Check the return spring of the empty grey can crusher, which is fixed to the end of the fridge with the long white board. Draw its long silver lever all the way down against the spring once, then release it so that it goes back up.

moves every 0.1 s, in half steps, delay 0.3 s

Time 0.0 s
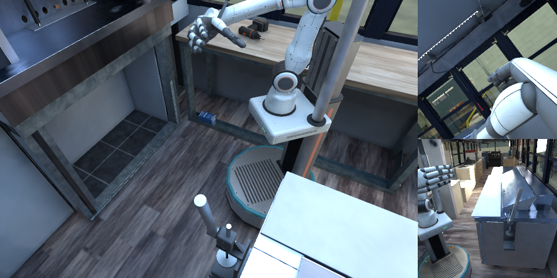C547 R511603453548507413421462453136t521485675i530648677m506649678r482650673l460647646e601588506

hold
R502500496504502498500t500506501i500494501m500494500r500494500l500496502
R501502486508504494500t500511501i500489501m500488500r500488500l500492504
R503504474513506489500t500511501i500488501m500488500r500488500
R502506466519510487500t500512500i500489500m500488500r500488500
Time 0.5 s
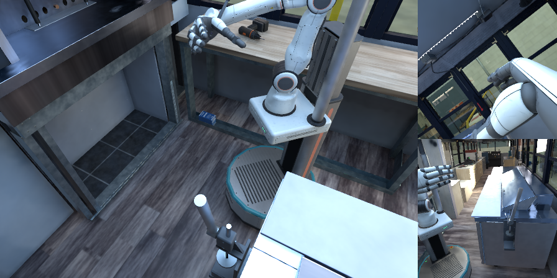C547 R511603453548508413420463453136t521486676i530647677m506648678r482648673l460646646e602588506

R502506458525512485500t500512500i500489500m500488500r500488500l501497502
R502506452527516483500t500512500i500489500m500488500r500488500l501496502
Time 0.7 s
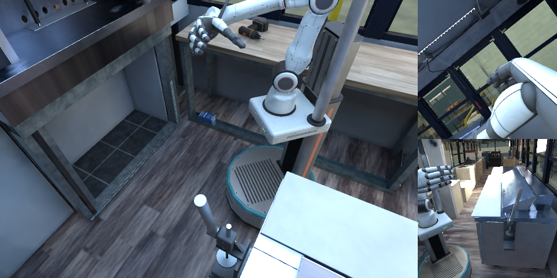C547 R511604450547510412418468453122t521495677i530637678m506639678r482639673l460640649e605589506

R501506446529518483500t500513500i500489500m500488500r500488500
R503506444529518485500t500512500i500489500m500488500r500488500l500494503
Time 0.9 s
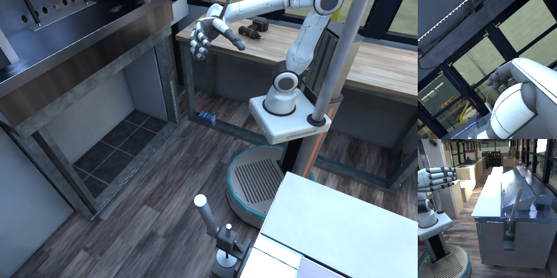C547 R511605445544515412415477453108t521502677i530631678m506632678r482632673l460639650e610590506

R501508444529518487500t500511500i500489500m500488500r500488500l500493503
R501510440529518487500t500510500i500489500m500490500r500495500l500491503
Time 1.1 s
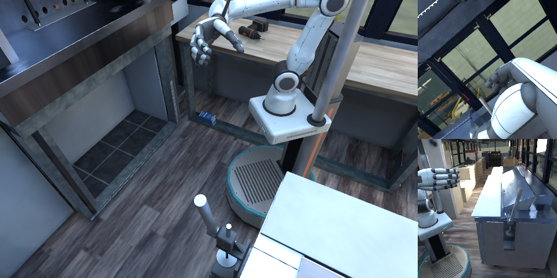C547 R511606439541521411411489456093t521509677i530624678m506624678r482624673l461636651e615592507

R499510438529520487500t500502500i500495500m500495500r500495500l500489502
R499510434529520489500t500502500i500496500m500497500r500496500l500488501
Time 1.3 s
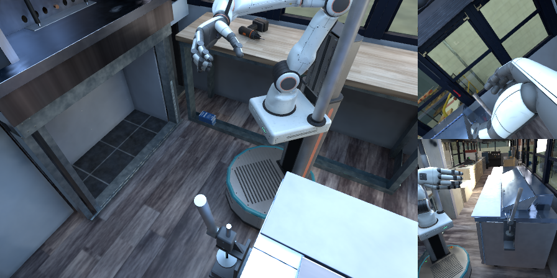C547 R511608433537529412408498460078t521517677i530616678m506616678r482616673l461631653e619593511

R500510430530520491500t500502500l500489500
R498512426530520493500i500497500
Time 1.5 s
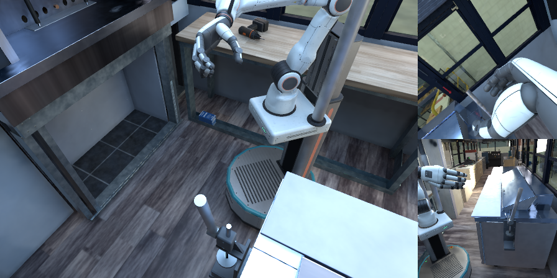C547 R510610426534536413406508467068t521521677i530611678m506611678r482614673l461625655e620594516

R498512424528520495500t500501500i500500499l500501500
R498514420526520497500t500504500i500497500m500498500l500499500
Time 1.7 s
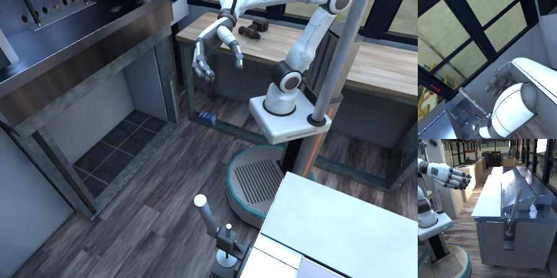C547 R510612419530545416405515474067t521521677i530610678m506610678r482611673l461616655e618594521

R498516414524522497500t500501500i500501500m500499500
R497520410522522499500
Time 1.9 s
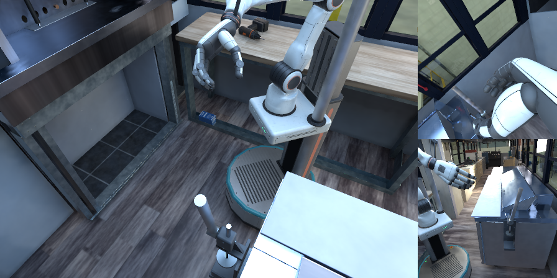C547 R510614411526553419404520483065t521523677i530608678m506610678r482610673l461615655e613592525

R497522406520522501500t500499500m500501500
R495524402518522505500
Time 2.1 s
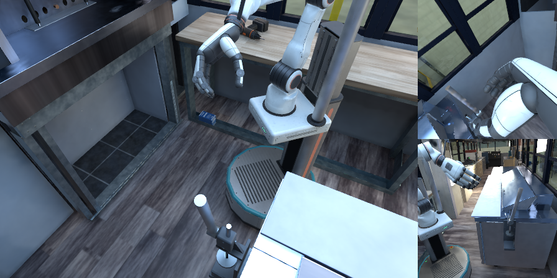C547 R509616402520560423403523492062t522525677i530608678m506609678r482610673l461614655e605590525

R495526402514522507500
R493532398510524509500
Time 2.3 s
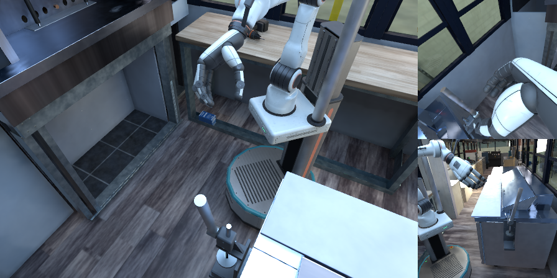C547 R509619392514566427403523502063t521524677i530609678m506609678r482610673l461613655e596588522

R491534400505526514500
R491536402499526516500
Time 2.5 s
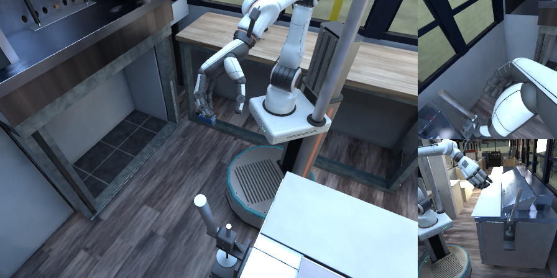C547 R508622381506571430403520512064t521524677i530609678m506610678r482610673l461613655e589587514

R489538408495524516500
R486544411489526519500
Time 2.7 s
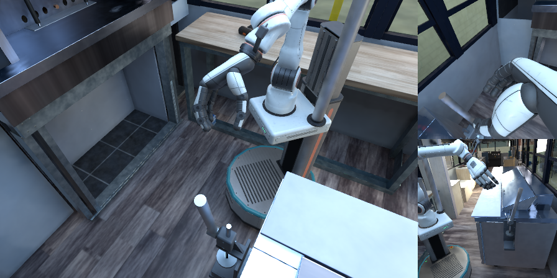C547 R506626370496574432404515522064t521524677i530609678m506610678r482610673l461613655e584587504

R484546417485526519500
R484542429483522519500
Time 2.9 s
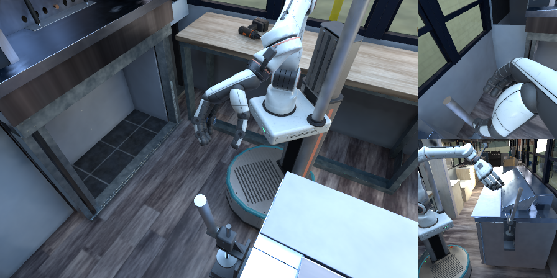C547 R505630360485572433405509531064t521524677i530609678m506610678r482610673l461613655e581588494

R483536447485518517500
R486526467487514511500
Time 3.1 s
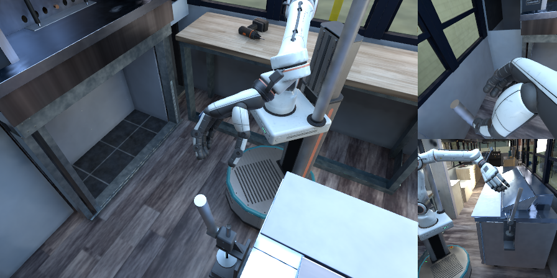C547 R503635350474568431408504540064t521524677i530609678m506610678r482610673l461613655e579591484

R489518481488510507500
R494506492
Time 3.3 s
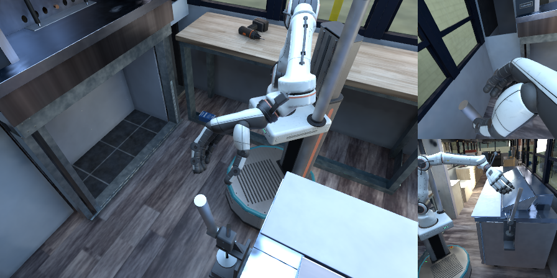C547 R501639343465562430411501546064t521524677i530609678m506610678r482610673l461613655e578593476

R498502500498500502500
hold
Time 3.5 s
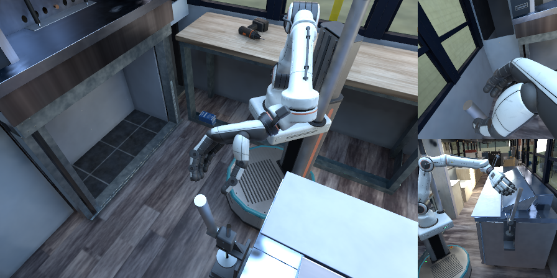C547 R499641340460558429413500549064t521524677i530609678m506610678r482610673l461613655e578595472

hold
hold
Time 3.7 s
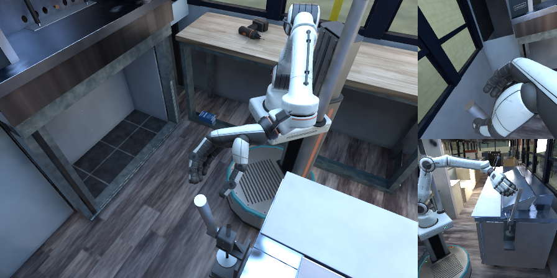C547 R499641340460557429413500549064t521524677i530609678m506610678r482610673l461613655e578595472

hold
R500496504
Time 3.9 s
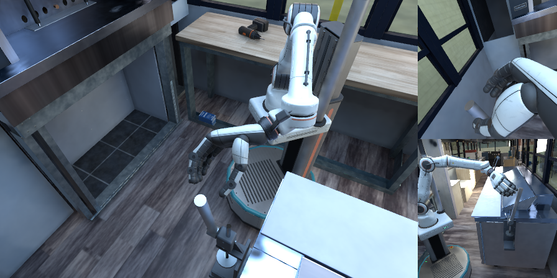C547 R499641340460557429413500549064t521524677i530609678m506610678r482610673l461613655e578595472

R500496506
hold
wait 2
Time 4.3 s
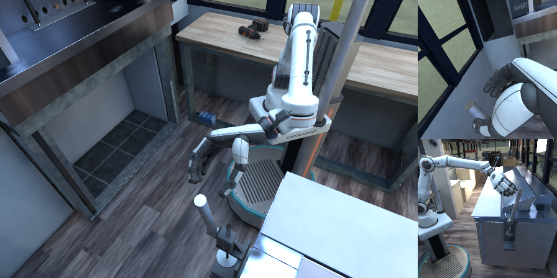C547 R499641340460557429413500549064t521524677i530609678m506610678r482610673l461613655e578595472

R496510490t500505500i500495500m500495500r500495500l500496500
R489522477
R482534465t500505500i500495500m500495500r500495500l500496500
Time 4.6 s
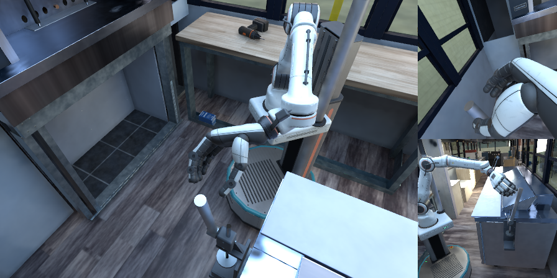C547 R499641340460557429413500549064t521524677i530609678m506610678r482610673l461613655e578595472

R480534463t500504500i500495500m500495500r500495500l500496500
R480532467t500504500i500495500m500495500r500495500l500496500
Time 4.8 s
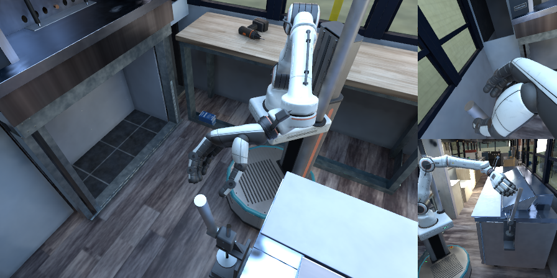C547 R498642339460557429413500549060t522526677i530607678m506607678r482608673l461611655e577597469

R483528473t500504500i500495500m500495500r500495500l500496500
R485522479t500504500i500495500m500495500r500495500l500496500
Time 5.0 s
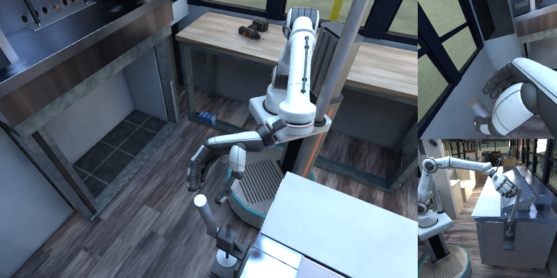C547 R496646334460558429413500549054t522529677i530604678m506604678r482605673l461609655e575599464

R489516485t500504500i500495500m500495500r500495500l500496500
R494510490t500504500i500495500m500495500r500495500l500496500
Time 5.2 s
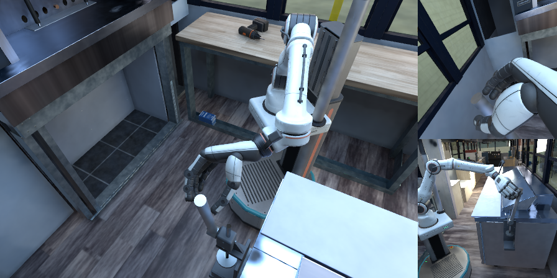C547 R494650330460558429413500549048t522531677i530600678m506601678r482601673l461606655e574602461

R496506494t499505500i500495500m500495500r500495500l500495500
R498504496t499505500i500495500m500495500r500495500l500495500
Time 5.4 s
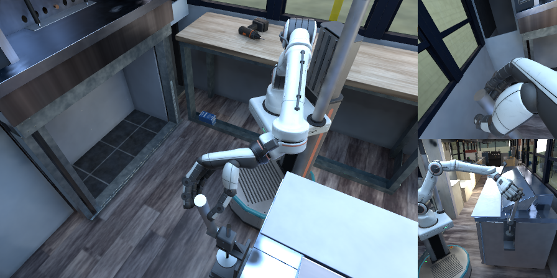C547 R492653328460558429413500549043t522533677i530598678m506598678r482598673l461604655e573604458

R498502498t500505500i500494500m500495500r500495500l500495500
R500500500t500505500i500494500m500495500r500495500l500495500
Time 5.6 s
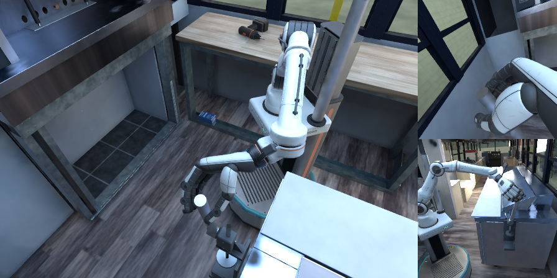C547 R491654326460557429413500549037t522536677i530594678m506595678r482595673l461601655e573604457

Rt500505500i500494500m500495500r500495500l500494500
Rt500505500i500494500m500495500r500495500l500494500
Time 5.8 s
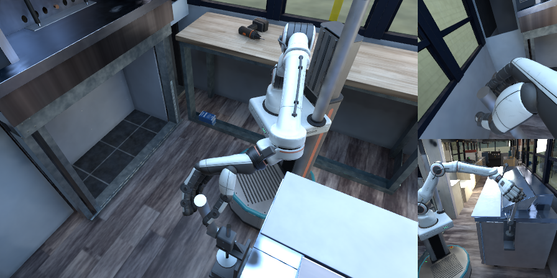C547 R491654326460557429413500549031t521539677i530591678m506591678r482592673l461598655e572605457

Rt500505500i500494500m500495500r500495500l500494500
R502498502500502500500t500505500i500494500m500495500r500495500l500494500
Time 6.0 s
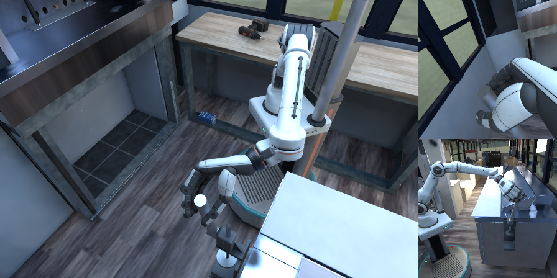C547 R491655326460557429413500549024t521542677i530587678m506588678r482589673l461595655e572605457

Rt500505500i500494500m500495500r500499500l500494500
R502498502t500505500i500494500m500495500r500500499l500494500
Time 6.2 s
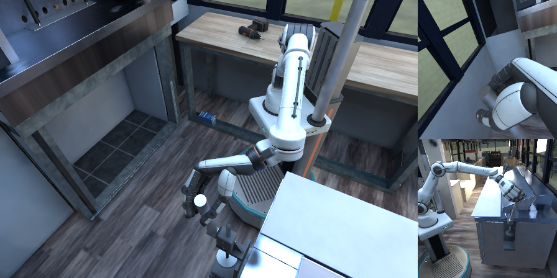C547 R491655326460557429413500549018t521545677i530584678m506585678r482586673l461591655e572605457

Rt500505500i500494500m500495500l500494500
R502496504t500501500m500495500l501498500
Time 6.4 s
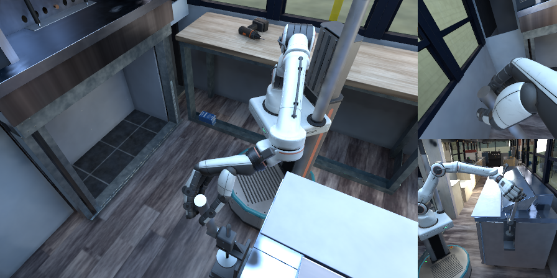C547 R491655326459557429413500550012t522548677i530580678m506582678r482584673l461587655e572605456

R507494512t500502499i500498499m500500499l501498499
R511492519t501516495i499491496m500498498r500498499l501497499
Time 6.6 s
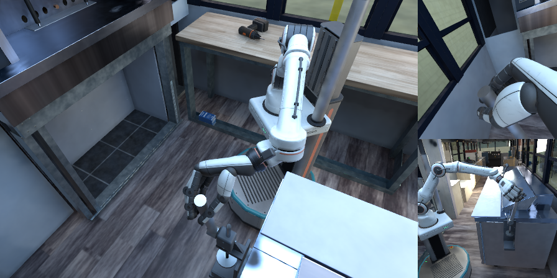C547 R491655325459557429413500550006t522550677i530576679m506579678r482585673l460584656e572605456

R520488533500500498500t503530488i499484493m500495496r500497499
R524486545502500498500t504538484i499481492m500491496r501495498
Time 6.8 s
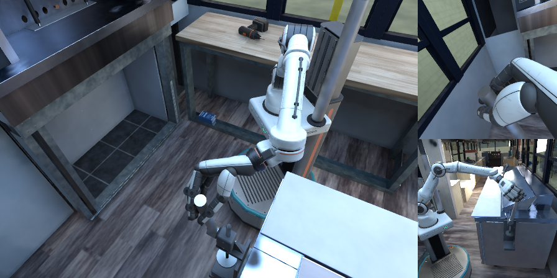C547 R491655326459558429413500550005t522550677i530576679m506576678r482585673l460583656e573605457

R531484559t504534485r501493497l501497499
R534486570502502498500t505531487r501491497l501496499
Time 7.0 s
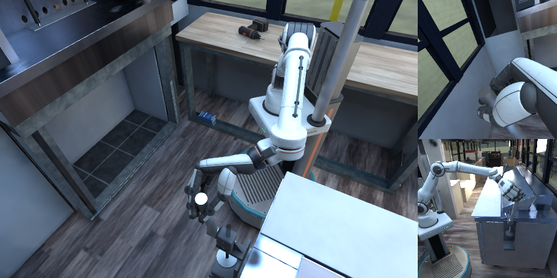C547 R492654328459558429413500550000t522553676i529572677m506576677r482586673l461582655e574603459

R538488582504502496500t506529488r501490496
R540494588506502494500t505530487r500494498l501499500
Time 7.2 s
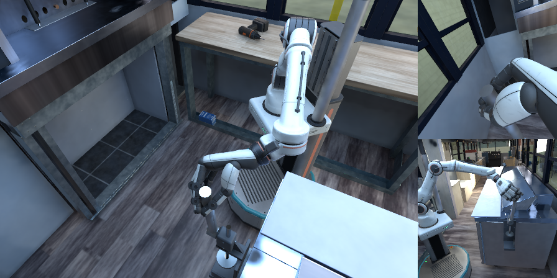C547 R495653332460558429413499549000t521558674i532571677m506573675r482587673l460582655e575599464

R540502586i495483492m501496498r500495498l501499500
R542512584506500496500t505529487
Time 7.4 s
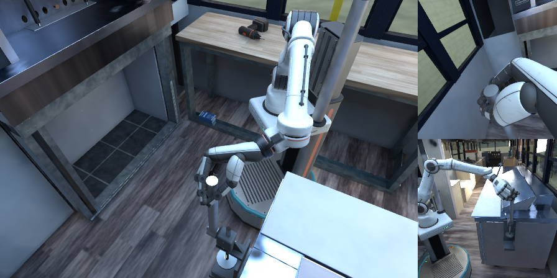C547 R499653340459558430413499550000t520560674i533570677m506571675r483587673l460580655e578595472

R542522582506500496500m501495498
R540528578506500496500i499480492
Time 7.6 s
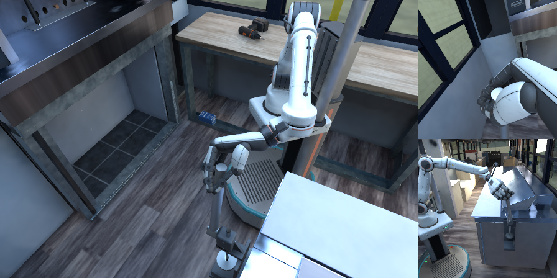C547 R503653348460560431413499550000t520561674i533570677m506571675r483585673l461579655e580592479

R540536576506500496500
R542542574506500496500t507529487
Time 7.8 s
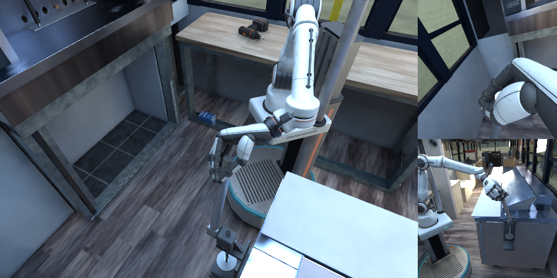C547 R508655357460561432413499550000t519561674i528572678m506572675r482585673l461578655e582590487

R539550568506500496500t506530487i498479491m500493497
R539556566506500496500r500497499
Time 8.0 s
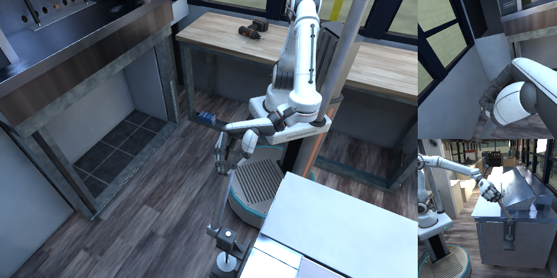C547 R512658365460562433413499550000t519562674i529572678m506572676r482584672l461578655e583588493

R537562562506502496500t507530486i500478490m500492496
R535566554506502496500i504476491m501491496
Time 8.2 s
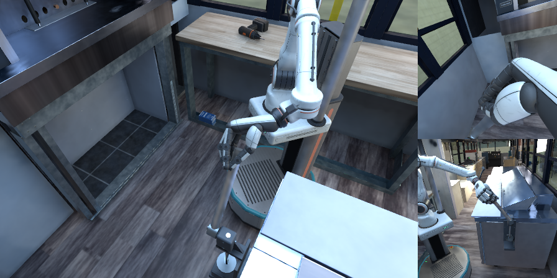C547 R515663373461564433413499550000t519562674i529572678m506573677r482583672l461578655e585587498

R530566547
R528564541504500496500i502476490
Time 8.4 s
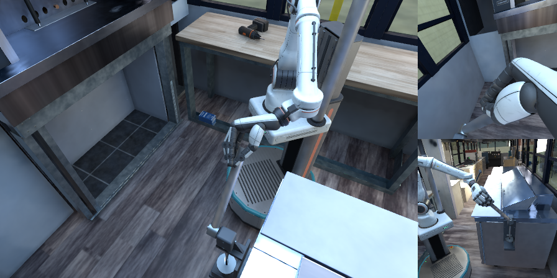C547 R519669380461565434413499550000t516562674i523574678m506574677r482583672l461578655e585587501

R522556531506500494500m500490495
R517548523t506528487i496482492m500491495
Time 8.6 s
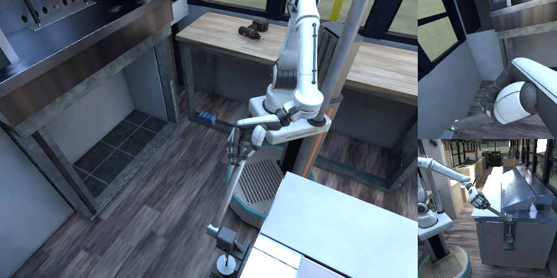C547 R522676385461566435414499551000t518563674i528573679m506574677r482583672l461578655e585587502

R515536515t505520491i497487495m499493497r501498499
R515528511t504513494i499491496m500495497r500499500
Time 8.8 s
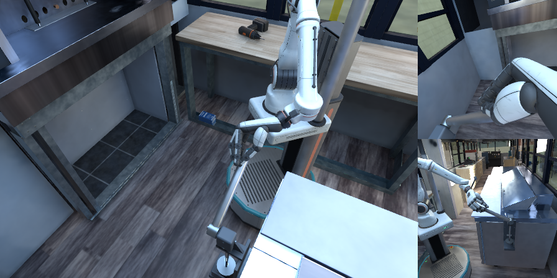C547 R524682389462566436414499551000t519562674i532569678m507574678r482583672l461578655e586587502

R512524505t503513494i500488495m500492497
Rt504526487i497481491m501488494r500498500
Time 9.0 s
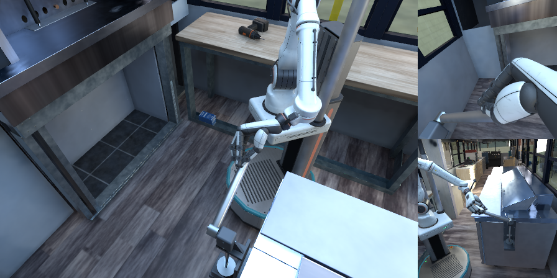C547 R525686391462567436414499551000t518563674i530571678m506576678r482582672l461578655e586587501

Rt504529486i496480491m500487494r501497499l500499500
hold
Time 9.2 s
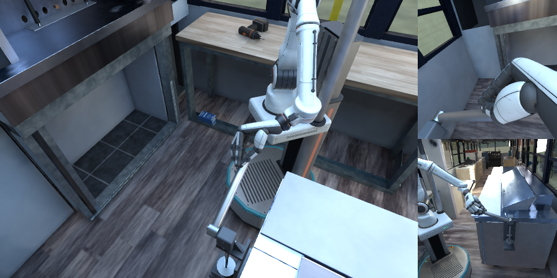C547 R525687391462567436414499551000t521563674i532571678m506577679r482582672l461578655e586587501

R510520503t505528487i497483493m500488494l500501500
R512522505t505506499i505497499m500508501r499510503l497516503
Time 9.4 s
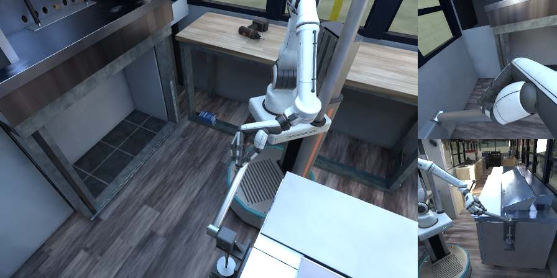C547 R525687391462567436414499551000t521563674i534570678m506577679r482582672l461578655e586587501

R512516505t502462508i503537506m499536505r499532505l495541502
R510506505t499433505i503568500m499564501r497556502l498559494
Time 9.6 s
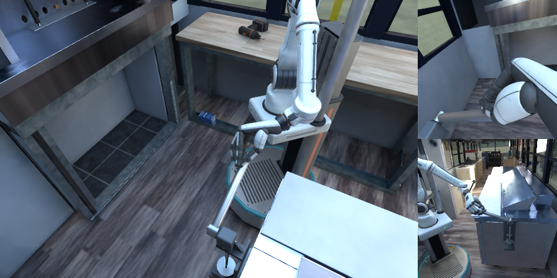C547 R525686391462566436414500551000t517562673i524573678m505576678r483581672l461577655e586587501

R506492506t496425503i501559499m501555499r501548500l501543492
R504478510t498440490i500536495r501529498l503522493
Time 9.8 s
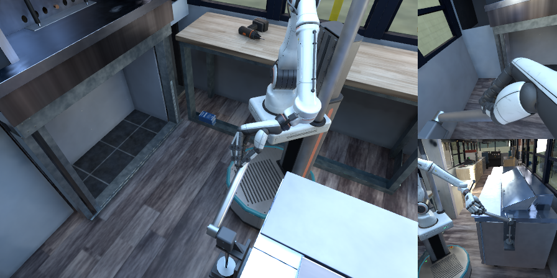C547 R526687391462567436414499551000t521565673i530576680m505582679r482587673l459587657e586587501

R509466518t502475494i498516495m501515496r501517497l503511495
R515462527t501493498i499509497m500508498
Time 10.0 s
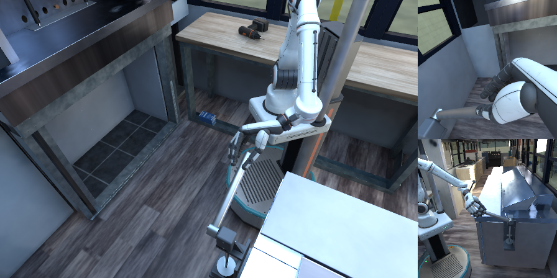C547 R527687392463568437414499551084t521518681i531623683m504625683r481625677l457628654e586587502

R520462533r500507498l501507496
R520466533
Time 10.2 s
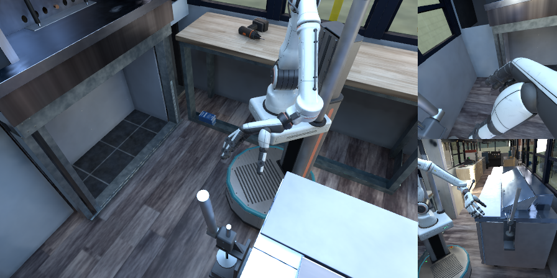C547 R528685393463568437414500551136t520484675i531641679m506642680r482641675l459639650e586587506

R518470531l500502499
R511478523
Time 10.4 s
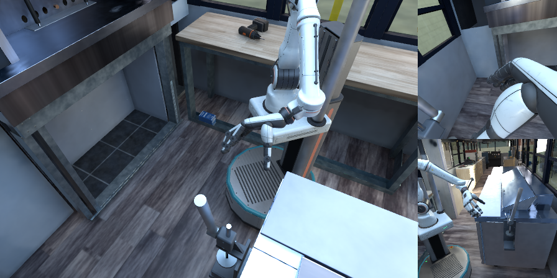C547 R530680396463568437414500551136t521482674i530644678m506648678r482649673l460645647e586587513

R507486516
R502494508
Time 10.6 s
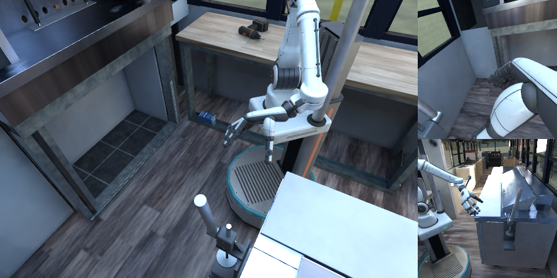C547 R532677400463568437414500551136t521484675i530645678m506649678r482650673l460647646e586587518

hold
R500498502
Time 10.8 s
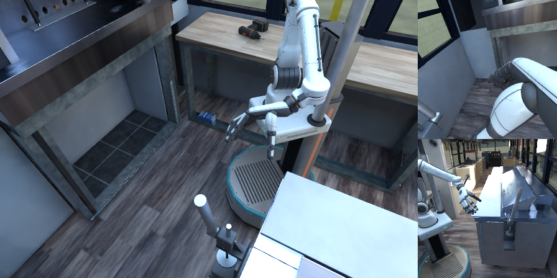C547 R533675402463568437414500551136t521484675i530645678m506649678r482650673l460647646e586588521

hold
hold
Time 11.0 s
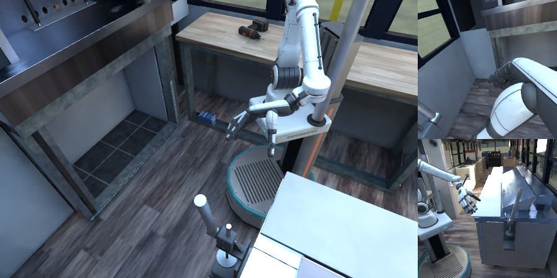C547 R533674402463568437414500551136t521484675i530645678m506649678r482650673l460647646e586588521

hold
hold
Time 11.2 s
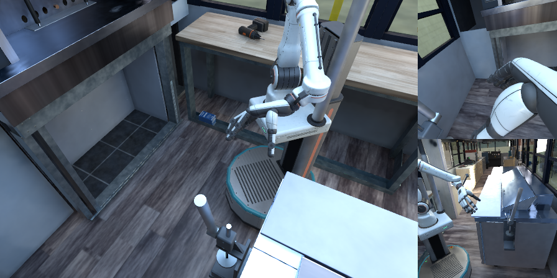C547 R533674402463568437414500551136t521484675i530645678m506649678r482650673l460647646e586588521

hold
hold
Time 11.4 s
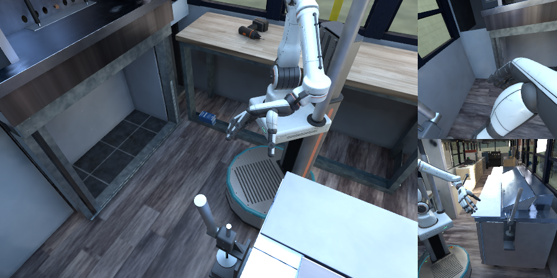C547 R533674402463568437414500551136t521484675i530645678m506649678r482650673l460647646e586588521

hold
hold
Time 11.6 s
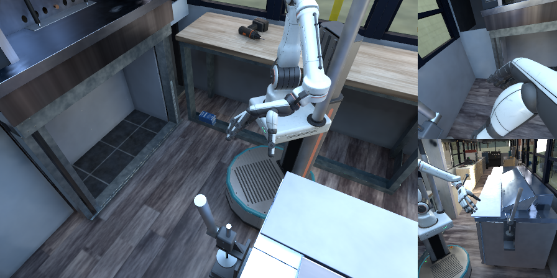C547 R533674402463568437414500551136t521484675i530645678m506649678r482650673l460647646e586588521

hold
hold
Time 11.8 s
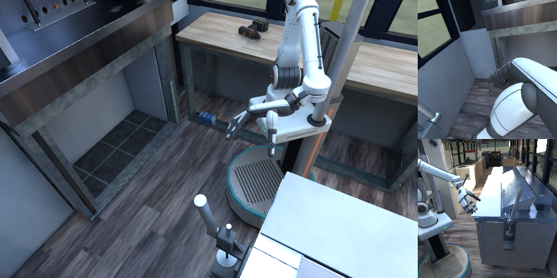C547 R533674402463568437414500551136t521484675i530645678m506649678r482650673l460647646e586588521

done
